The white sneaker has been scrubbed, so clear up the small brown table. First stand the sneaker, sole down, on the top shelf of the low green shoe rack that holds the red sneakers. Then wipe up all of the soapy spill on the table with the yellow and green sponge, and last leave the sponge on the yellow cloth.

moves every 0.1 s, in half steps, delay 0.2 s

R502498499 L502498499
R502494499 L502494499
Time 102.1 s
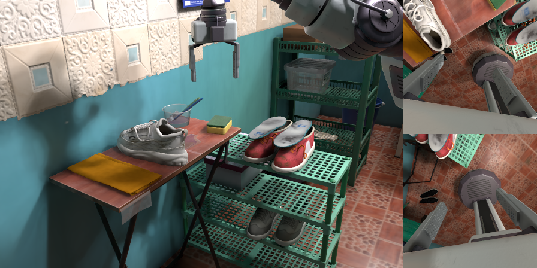C522 R601549486500600500598500519104e658462505 L505561490500600500598500520104e494482432

R503482498e498484501 L503480498e499482503
R503464498e498466501 L503462498e499464503
R503450498e500454500 L503448498e501452502
R503446498e501452497 L502444499e502452503
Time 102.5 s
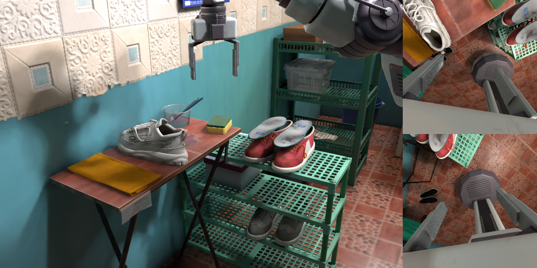C522 R601545486500600500598500519104e658459504 L505557490500600500598500520104e494478432

R502450499e499454498 L502448499e502454503
R502452499e497456499 L502452499e501454504
R502456499e498458501 L503456498e499456503
R502460499e497460502 L502458499e499460503
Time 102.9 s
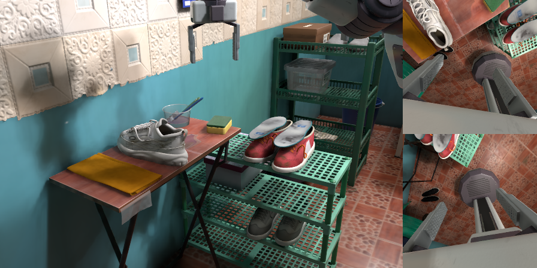C522 R601535486500600500598500519104e659449504 L505547490500600500598500520104e495469432

R503470498e494466506 L502470499e498466504
hold
L503498498
hold
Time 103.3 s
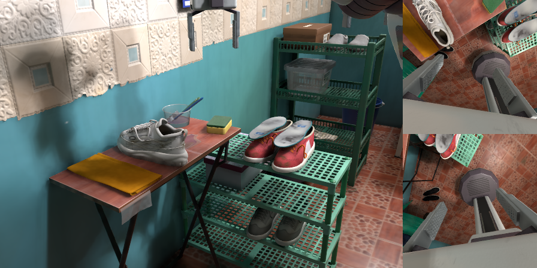C522 R601529486500600500598500519104e658442505 L505541490500600500598500520104e494462432

hold
hold
R514486495 L493506497504494502500
R528474491 L482520498508488504500
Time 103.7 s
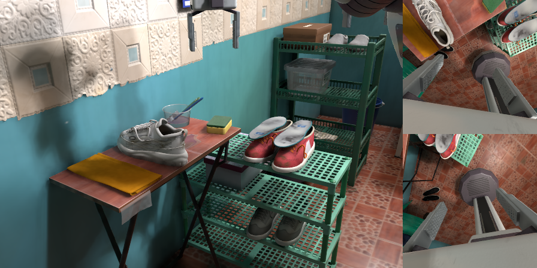C522 R601529486500600500598500519104e658443505 L505541490500600500598500520104e494462432

R543456485 L466534496513480508500
R556442479 L456544496515472512500
R566434477 L449552496519468514500
R572432478e582460461 L449554496519468514500
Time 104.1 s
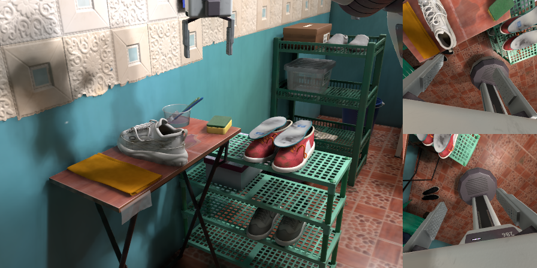C522 R608521483500600500598500519104e667438502 L499548489495600507594502533104e490469427

R568434478e583458448 L446554495519468514500e479570469
R561438480e574466452 L446554495519466514500e481576472
R546454483 L443554495520466515500e485578474
R531470489 L443554495520466515500e489572473
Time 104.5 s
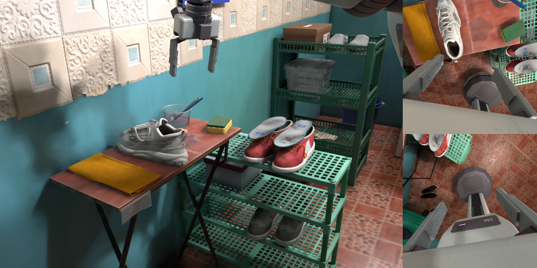C522 R622508479499600500598500519104e684431493 L488560489483597517584505554104e486484421

R515486494 L443554495520466515500e493564471
L445552494519468514500e495552472
R503498498 L445550494519468514500e498542475
L449544493519470514500e500532478
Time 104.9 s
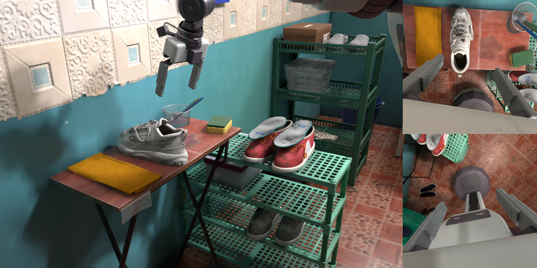C522 R625504478500600500598500519104e689430491 L476571488469592524568504573104e484497415

L462534494515478512500e500522486
L476522497510486508500e499512491
L489508498505492504500e501504497
Le499502498
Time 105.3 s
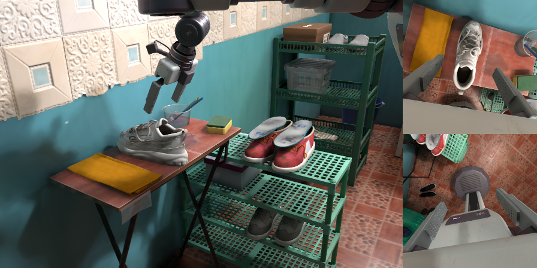C522 R625504478500600500598500519104e689430491 L468579487459587527556500583104e484501412

L502498499
hold
hold
hold
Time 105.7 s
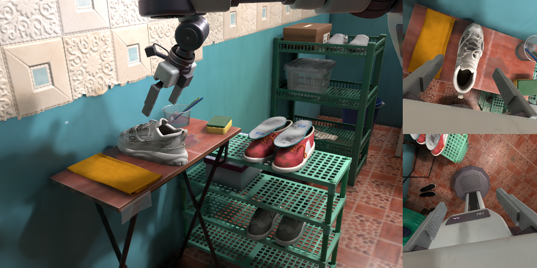C522 R625504478500600500598500519104e689430491 L467580487458587527554500584104e484502412

hold
R505498497 L503494498
hold
hold
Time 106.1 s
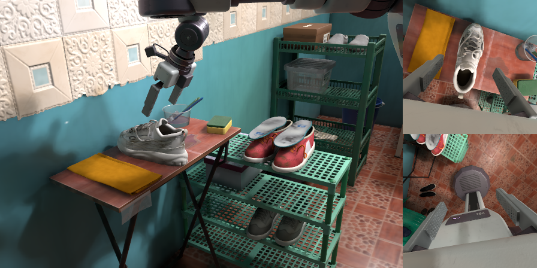C522 R625504478500600500598500519104e689430491 L467579487458587527554500584104e484502412

L503498498
hold
hold
L500518500497502495500
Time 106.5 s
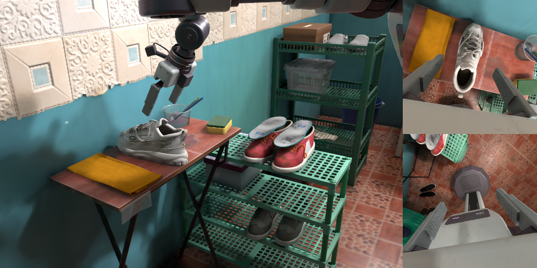C522 R626504478500600500598500519104e689430491 L467579487458587527554500584104e484502412

L499542503493502490500
Re497500502 L498566504490502485500e498500533
L497578507488504482500e496506541
Re497500499 L497582507490504482500e498514543
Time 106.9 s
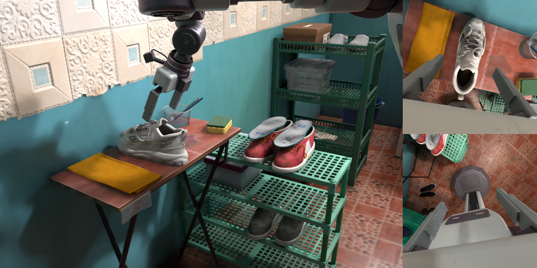C522 R626504478500600500598500519104e689430491 L467586488463590524555500584104e484501415

L493568507495502489500e500512536
L492544506e502508525
L492532506e501508519
L497516502500500500500
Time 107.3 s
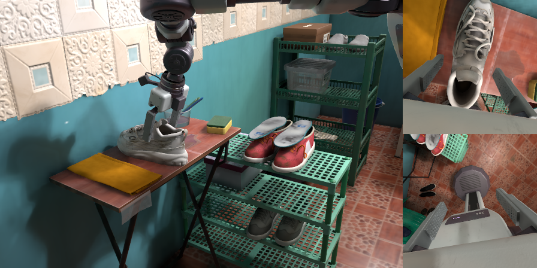C522 R626504478500600500598500519104e689430490 L465601489471594519556500583104e484503423

hold
hold
L502498499
hold
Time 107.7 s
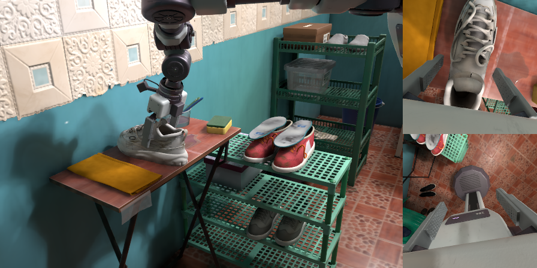C522 R626504478500600500598500519104e689430491 L464604490471594519556500583104e484504424

L502498499500500500460
L502496499500500500460
L502496499500500500460
L502498499500500500460
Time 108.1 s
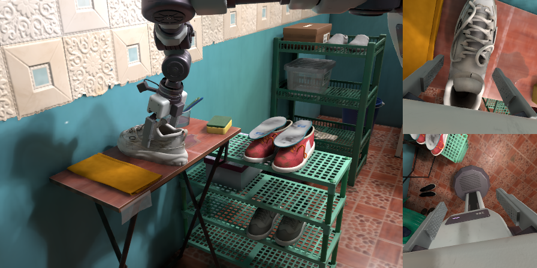C522 R626504478500600500598500519104e689430491 L464604490472594519556500583096e484504424

L502498499500500500460
L502498499500500500460
L503496501501500502460
L503496501501500502490
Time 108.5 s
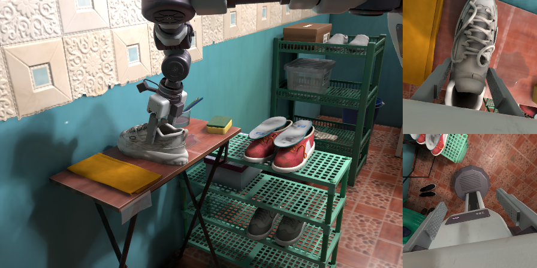C522 R626504478500600500598500519104e689430491 L464604490472594519556500583068e484504424

L502496499500500500490
L502496499500500500490
L503488498501500502500
L505476497502500503500
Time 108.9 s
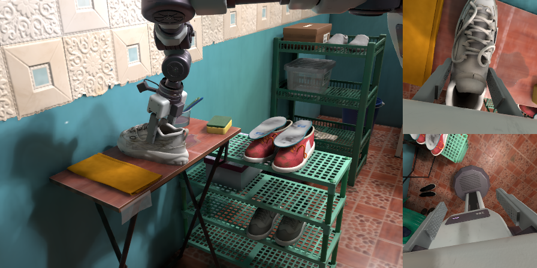C522 R626504478500600500598500519104e689430491 L464604490472594519556500583067e484504424

L508458494505500504500
L513444491506500508500
L513442491506500508500
L511454495504500507500
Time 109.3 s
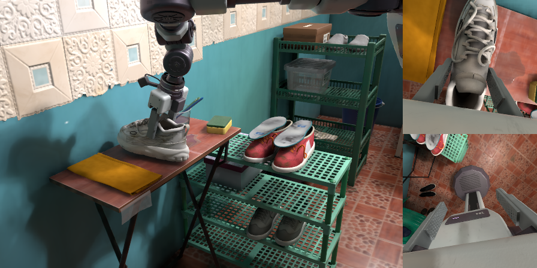C522 R626504478500600500598500519104e689430491 L466597489469593521556500583067e484503419

L506470498
hold
hold
hold
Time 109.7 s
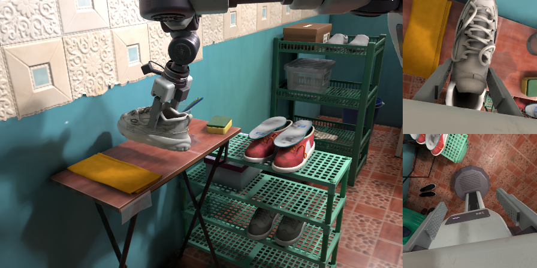C522 R626504478500600500598500519104e689430491 L467591488467592523556500583067e484503417

L503494498
L506494498501502502500
L521494503501508502500
L542496508501514502500
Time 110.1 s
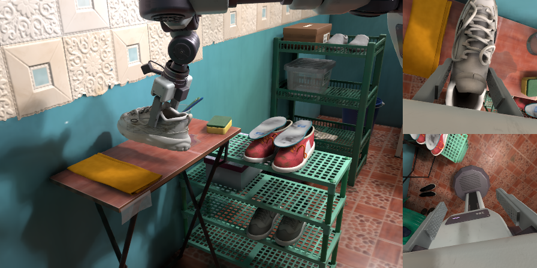C522 R626504478500600500598500519104e689430491 L467591488467591523556500583067e484503416

L569496516499524503500
L589496522498530501500
L604496526497536499500
L610496527499538498500
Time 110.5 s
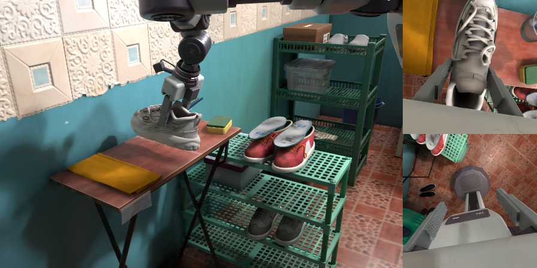C522 R626504478500600500598500519104e689430491 L479591491470591527568501573067e484503419

L612496526500538500500e500490550
L611496524500538500500e503486558
L612496526500538500500
L611498524497538499500
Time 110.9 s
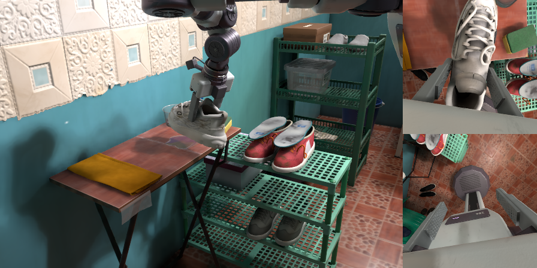C522 R626504478500600500598500519104e689430490 L502591497478592533585501552067e484501429

L613500525497540499500
L612500526498540501500
L611500524500538500500
L612502523499538498500
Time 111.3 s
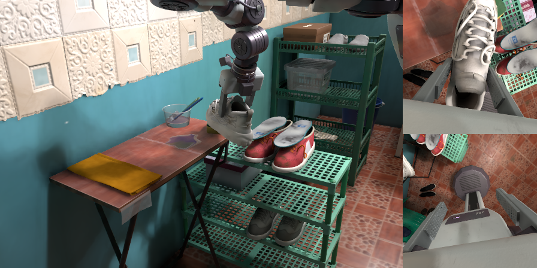C522 R626504478500600500598500519104e689430490 L524592502488593536596502527067e488499446

L612504523499538498500
L612506523500538500500e549500597
L612506523500538500500
L611508521497538499500
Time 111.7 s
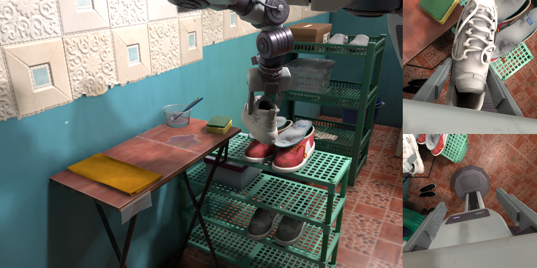C522 R626504478500600500598500519104e689430490 L547593507498593537600502500067e496500465

L611512521497538499500
L611514521500538500500
L613518520502538499500e567520571
L610522520500538500500
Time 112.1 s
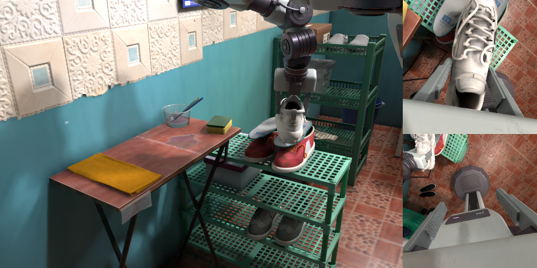C522 R626504478500600500598500519104e689430490 L569597512508594534596502473067e509503483

L600534519500536500500
L588550516499530498500
L560570510501520497500
L532584505502512499500e520574501
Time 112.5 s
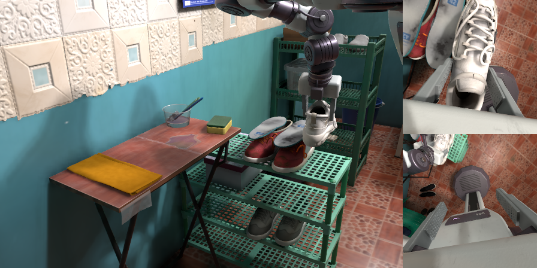C522 R626504478500600500598500519104e689429491 L590604516516594529586501449067e524510494

L510592500e508574490
L500588500e504568485
L496570498e500554483
L494550499e500538486
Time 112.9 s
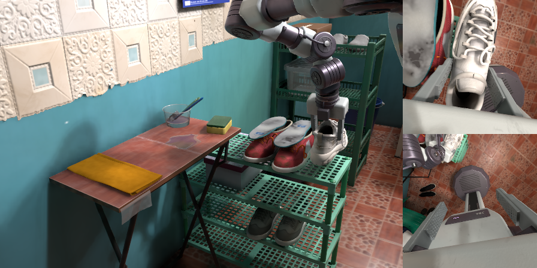C522 R626504478500600500598500519104e689429490 L595623517519594528583500444067e527525493

L497534499e500526490
L497524499
L499512498
hold
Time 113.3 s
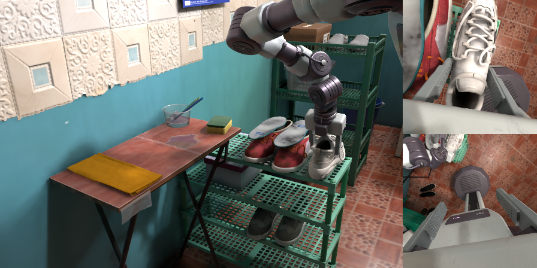C522 R626504478500600500598500519104e689429490 L595632517518594529583501444067e528531491

hold
hold
hold
hold
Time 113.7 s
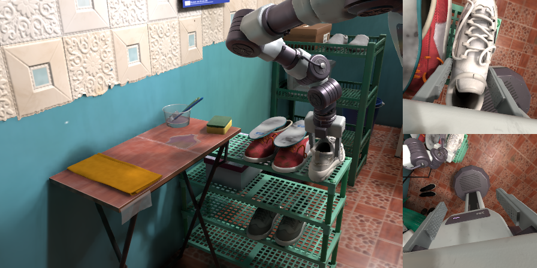C522 R626504478500600500598500519104e689429490 L594633517519594529583500445067e527532491

L499500498498500501521
hold
L502498499500500500500
hold
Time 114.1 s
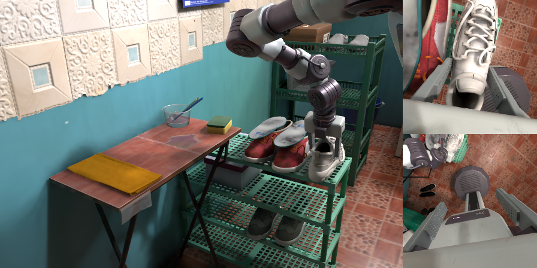C522 R626504478500600500598500519104e689429490 L594633517519594528583500445077e527532491

hold
hold
L497488495
L495470489
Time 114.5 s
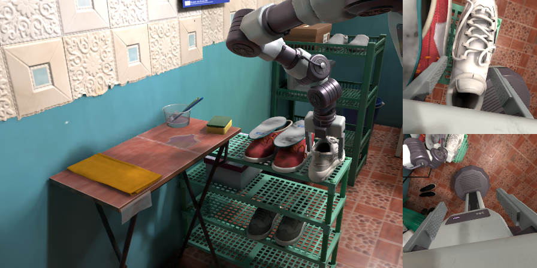C522 R626504478500600500598500519104e689429490 L594633517519594529583500445088e527532491

L486442483
L482418476e472440502
L459412482500498500500e457430490
L432424495502494499500e440432468
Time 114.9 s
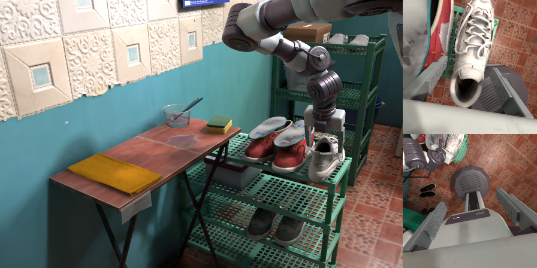C522 R626504478500600500598500519104e689429491 L592622514519594529583500445088e523525491

L407446512502492499500e421446444
L394464526502492499500
L389476532502492499500
L387478533504490499500
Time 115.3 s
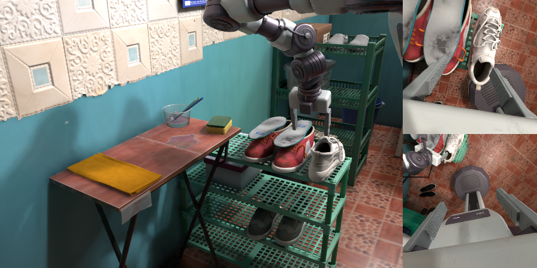C522 R626504478500600500598500519104e689429491 L575610515518593531586500449088e509513481

L389478532504490499500
L389480532504490499500
L390480533503490498500e466482443
L388480535503490498500e471476450
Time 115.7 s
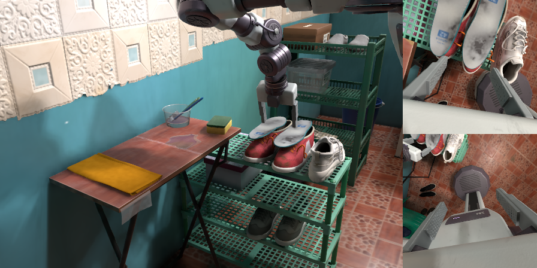C522 R626504478500600500598500519104e689429491 L551606522517592534589500454088e496509465

L388478535503490501500
L389478532503490501500
L393480531504490499500
L395480530504492499500
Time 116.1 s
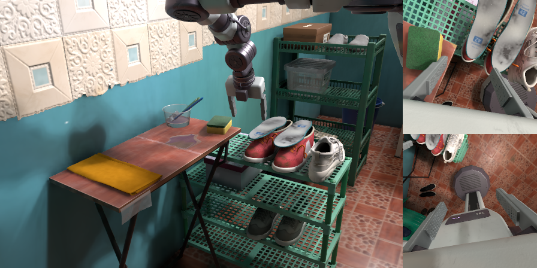C522 R626504478500600500598500519104e689429491 L528602530516592537592500461088e491506456

L411482526503492501500
L437486518
L463492510501496502500
L486494505
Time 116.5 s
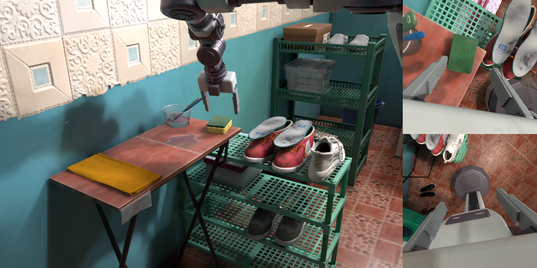C522 R626504478500600500598500519104e689429491 L510599535514591539594500465088e490505453

hold
L502498499500500500500
hold
hold
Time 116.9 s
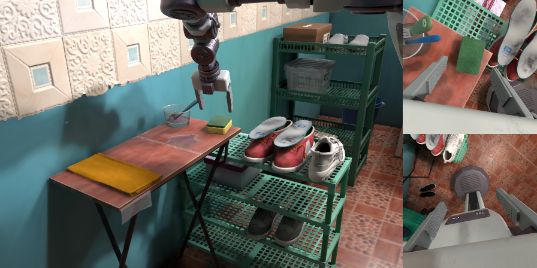C522 R626504478500600500598500519104e689429491 L508599536514591540594500466088e490505453

L506514506500500500490
L509532513
L511548519500498500500e517520536
L511552519
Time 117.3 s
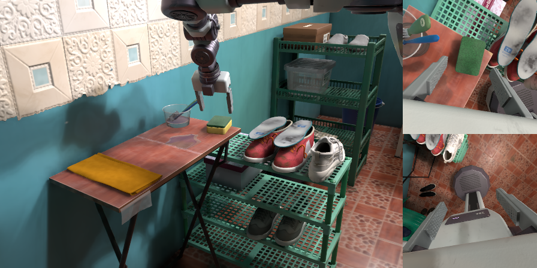C522 R626504478500600500598500519104e689429491 L509602537514591540594500466081e491507455

L510546518
L507538514
L506530513
L508526512
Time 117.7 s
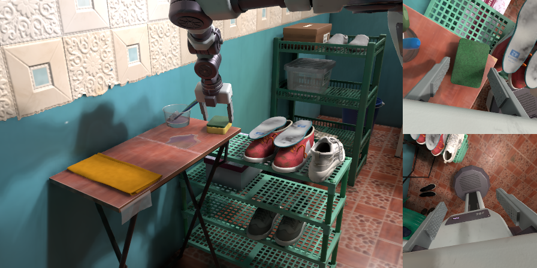C522 R626504478500600500598500519104e689429491 L510612541514591539594500467078e494511461

L504514507
hold
hold
hold
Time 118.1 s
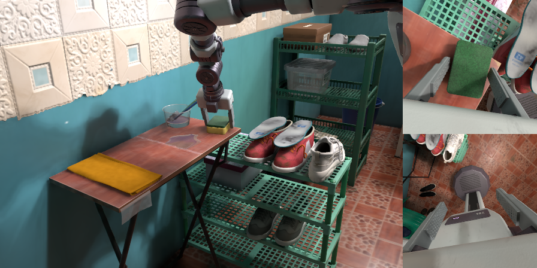C522 R626504478500600500598500519104e689429491 L511616543514591539594500467078e496514464

hold
L502498499501500502469
hold
L502498499500500500500
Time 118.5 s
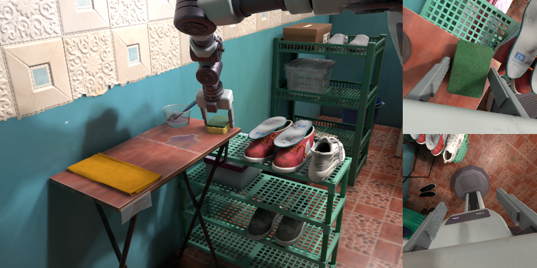C522 R626504478500600500598500519104e689429491 L511616543514591540594500467077e496514463

hold
hold
hold
hold
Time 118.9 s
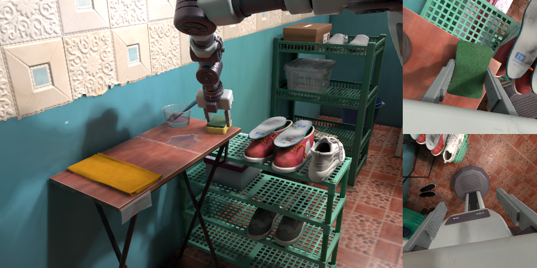C522 R626504478500600500598500519104e689429491 L511616543514591540594500467049e496514463

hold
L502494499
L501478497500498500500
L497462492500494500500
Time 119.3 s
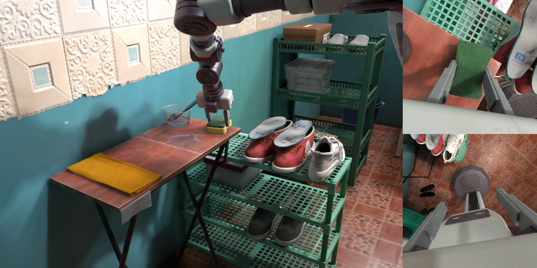C522 R626504478500600500598500519104e689429491 L511616543514591540594500467049e496514463

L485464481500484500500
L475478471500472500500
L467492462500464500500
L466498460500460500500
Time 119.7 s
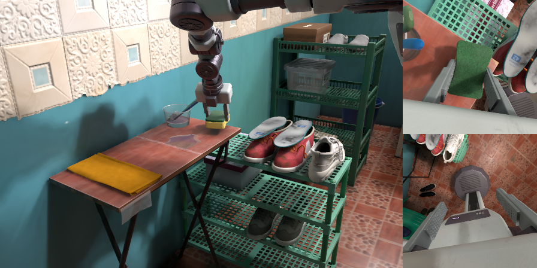C522 R626504478500600500598500519104e689429491 L508610540509591541597500477054e493511458

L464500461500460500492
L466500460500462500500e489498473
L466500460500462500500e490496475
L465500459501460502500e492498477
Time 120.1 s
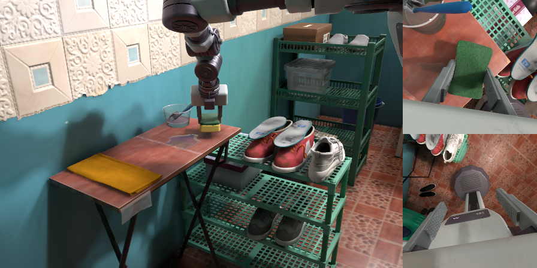C522 R626504478500600500598500519104e689429491 L500610532498591542600500505053e490511451

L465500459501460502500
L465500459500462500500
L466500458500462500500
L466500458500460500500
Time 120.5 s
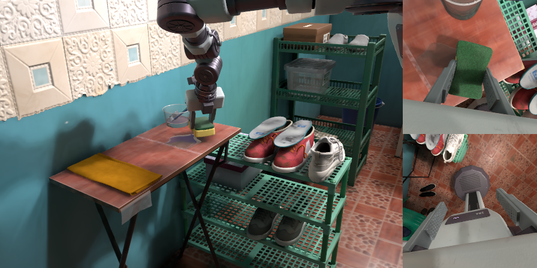C522 R626504478500600500598500519104e689430490 L493611524486591540594500533048e488511445

L466500458500460500500
L465500456500462500500
L465500456500462500500
L466498458500462500500
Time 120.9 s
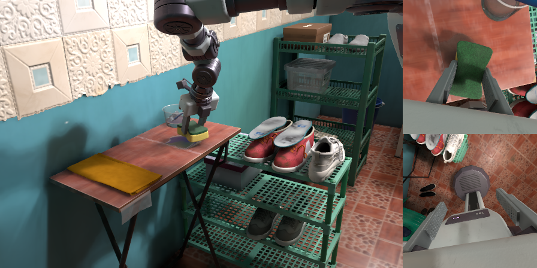C522 R626504478500600500598500519104e689430490 L485611515476591535582500558047e487511441

L469498458500462500500
L471500461498466501500
L479500469498474501500
L485498478500482500500
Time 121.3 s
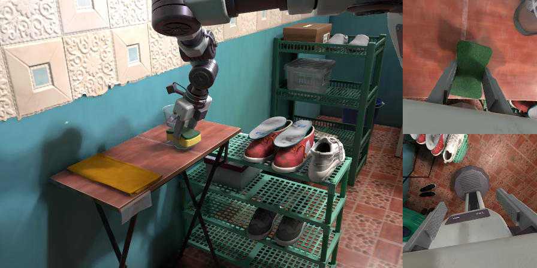C522 R626504478500600500598500519104e689430491 L478611507468591527564500577047e486511438

hold
L499498496
L502498499
hold
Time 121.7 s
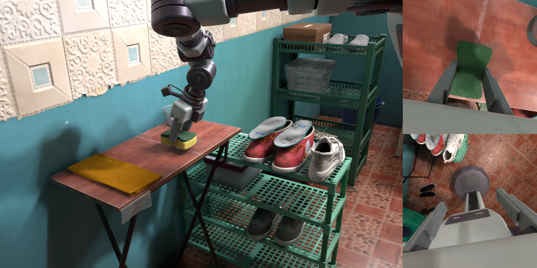C522 R626504478500600500598500519104e689430491 L476611504466591525557500582047e486511438

hold
L502512499e505502514
L503524501
L511526512
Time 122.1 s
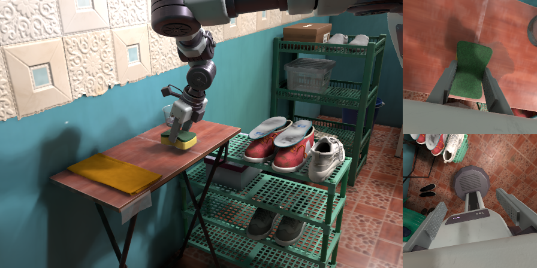C522 R626504478500600500598500519104e689429491 L476612504466591524557500582047e486511438

L518520524
L527508540
L534502547
L539500554
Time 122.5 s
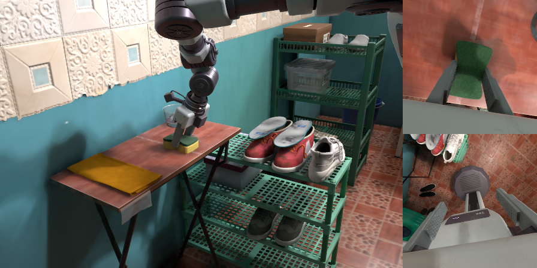C522 R626504478500600500598500519104e689429491 L479617509465591524557500582047e488513445

L537500552
L536498553
L536498553
L533498555e530506559
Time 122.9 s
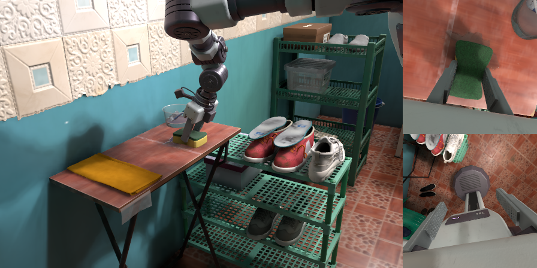C522 R626504478500600500598500519104e689429491 L486617519465591524557500582047e492515455

L523498552e530504555
L492498542
L464498522
L449498493
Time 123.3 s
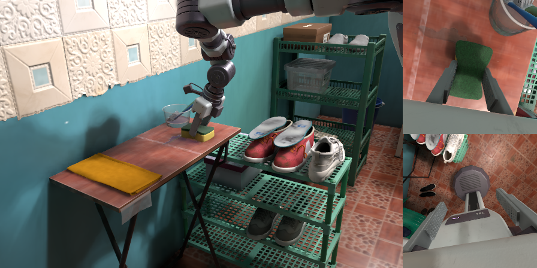C522 R626504478500600500598500519104e689429491 L490617530466591524558500582047e497516465

L453498466
L456498453
L458498449
L459500450
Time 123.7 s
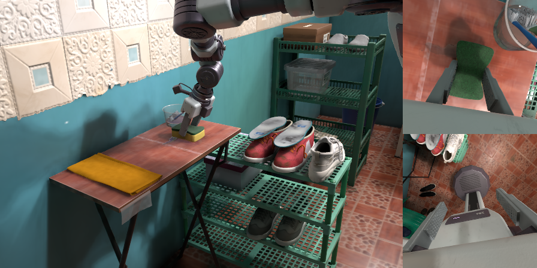C522 R626504478500600500598500519104e689429491 L480617526466591524557500582047e494516459

L459500450
L462500451e484488462
L463496453e486486466
L470480462e487488463
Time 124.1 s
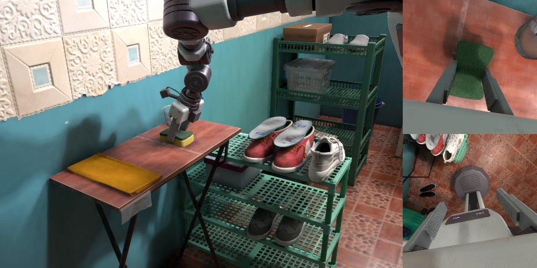C522 R626504478500600500598500519104e689429491 L471617516466591525557500582047e489514449

L478462467e486484458
L488452450e484474444
L490456425e483476422
L490466403
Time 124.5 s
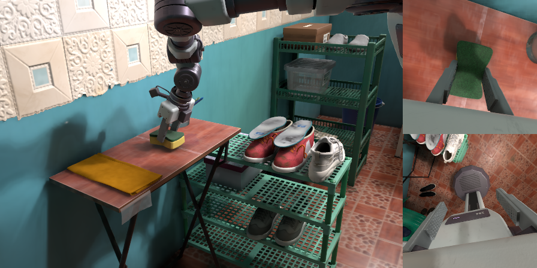C522 R626504478500600500598500519104e689429491 L466611507466591525558500582047e486510439

L489476401500498500500
L492484421
L497490449
L499494474
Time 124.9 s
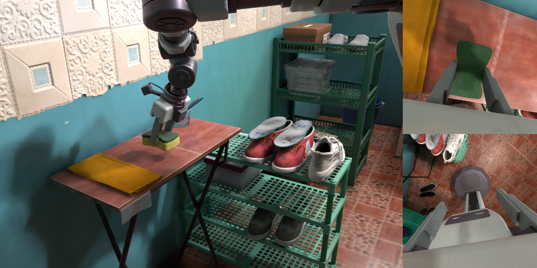C522 R626504477500600500598500519104e689429491 L464606489465591524557500582047e484507420

hold
hold
hold
L486498483
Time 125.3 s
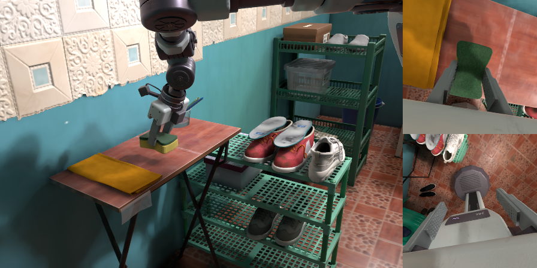C522 R626504478500600500598500519104e689429491 L464605486465591524557500582047e484506416

L468496466
L444496446
L430494432
L419496422
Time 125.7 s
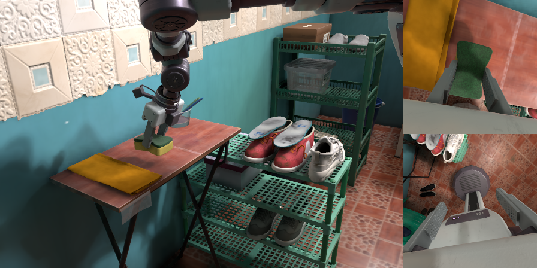C522 R626504478500600500598500519104e689429491 L457605480466591524557500582047e484506411

L421498426
L438516440
L459532460
L481538479
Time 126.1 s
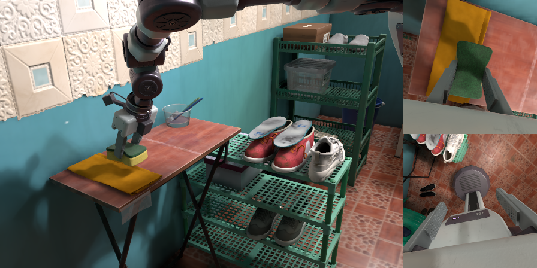C522 R626504478500600500598500519104e689429491 L441606465466591524557499582047e486504402

L494530492
L501518497
hold
hold
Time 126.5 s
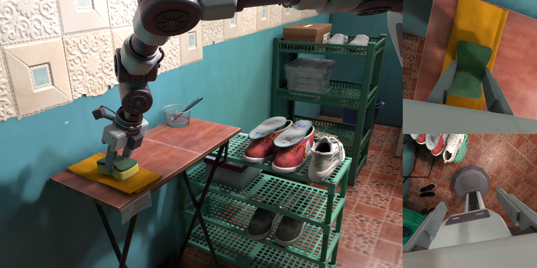C522 R626504478500600500598500519104e689429491 L438613463466591524557500582047e485505405

hold
L502496499501500502540
L502496499500500500540
L502498499500500500540
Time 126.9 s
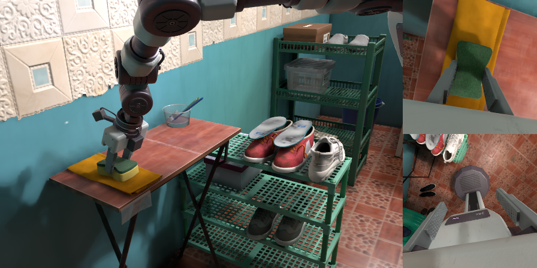C522 R626504478500600500598500519104e689429491 L438613463465591524557500582051e485505405

L503498501500500500540
L503498498500500500539
hold
hold
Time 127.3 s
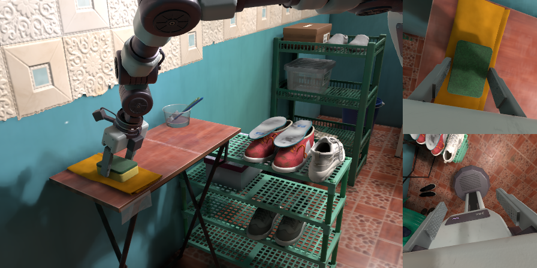C522 R626504478500600500598500519104e689429491 L439613463465591524557500582082e485505405

hold
hold
hold
L505488497
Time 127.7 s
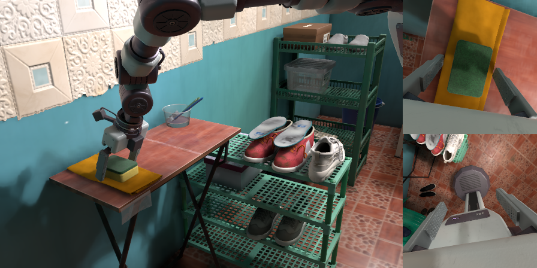C522 R626504478500600500598500519104e689429491 L439613463466591524557500582104e485505404

L512472492
L518450488e510492457
L527432482e517492440
L531422479
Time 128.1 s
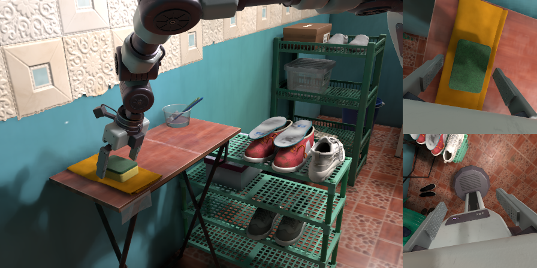C522 R626504478500600500598500519104e689430491 L440608461465591524557500582104e486504400

L533416478
L530426480
L523444484
L513464491498500501500
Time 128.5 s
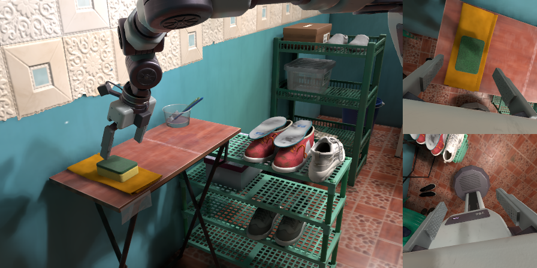C522 R626504478500600500598500519104e689430491 L447593457465590525557500582104e490502387

L507484496
L502496499500500500500
L502498499
hold
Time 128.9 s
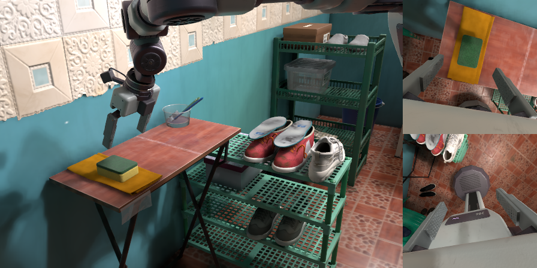C522 R626504478500600500598500519104e689430491 L448588456465590524557500582104e491501385

hold
hold
hold
hold
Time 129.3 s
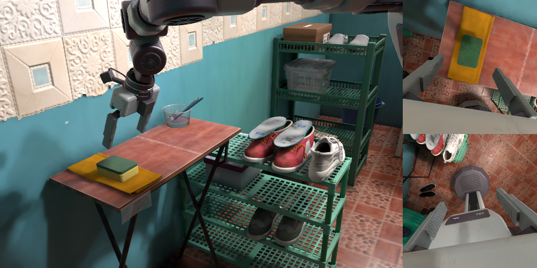C522 R626504478500600500598500519104e689430491 L448588456465591524557500582104e491501385

L502498499
hold
hold
hold
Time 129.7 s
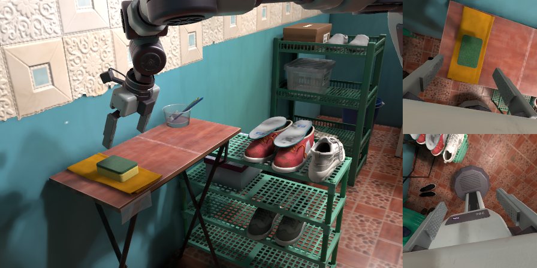C522 R626504478500600500598500519104e689430491 L448588456465591524557500582104e491501385

hold
hold
hold
hold
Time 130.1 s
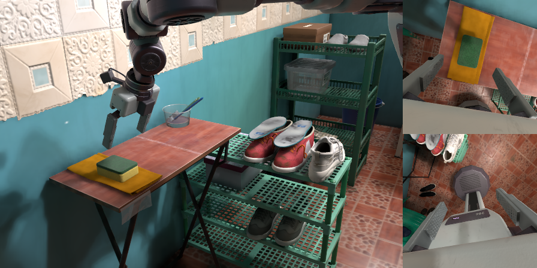C522 R626504478500600500598500519104e689430491 L448588456465591524557500582104e491501385

hold
hold
hold
hold
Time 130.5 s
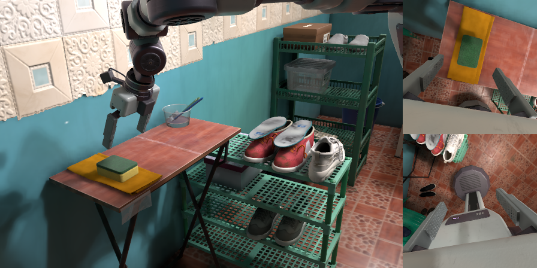C522 R626504478500600500598500519104e689430491 L448588456465591524557500582104e491501385

done
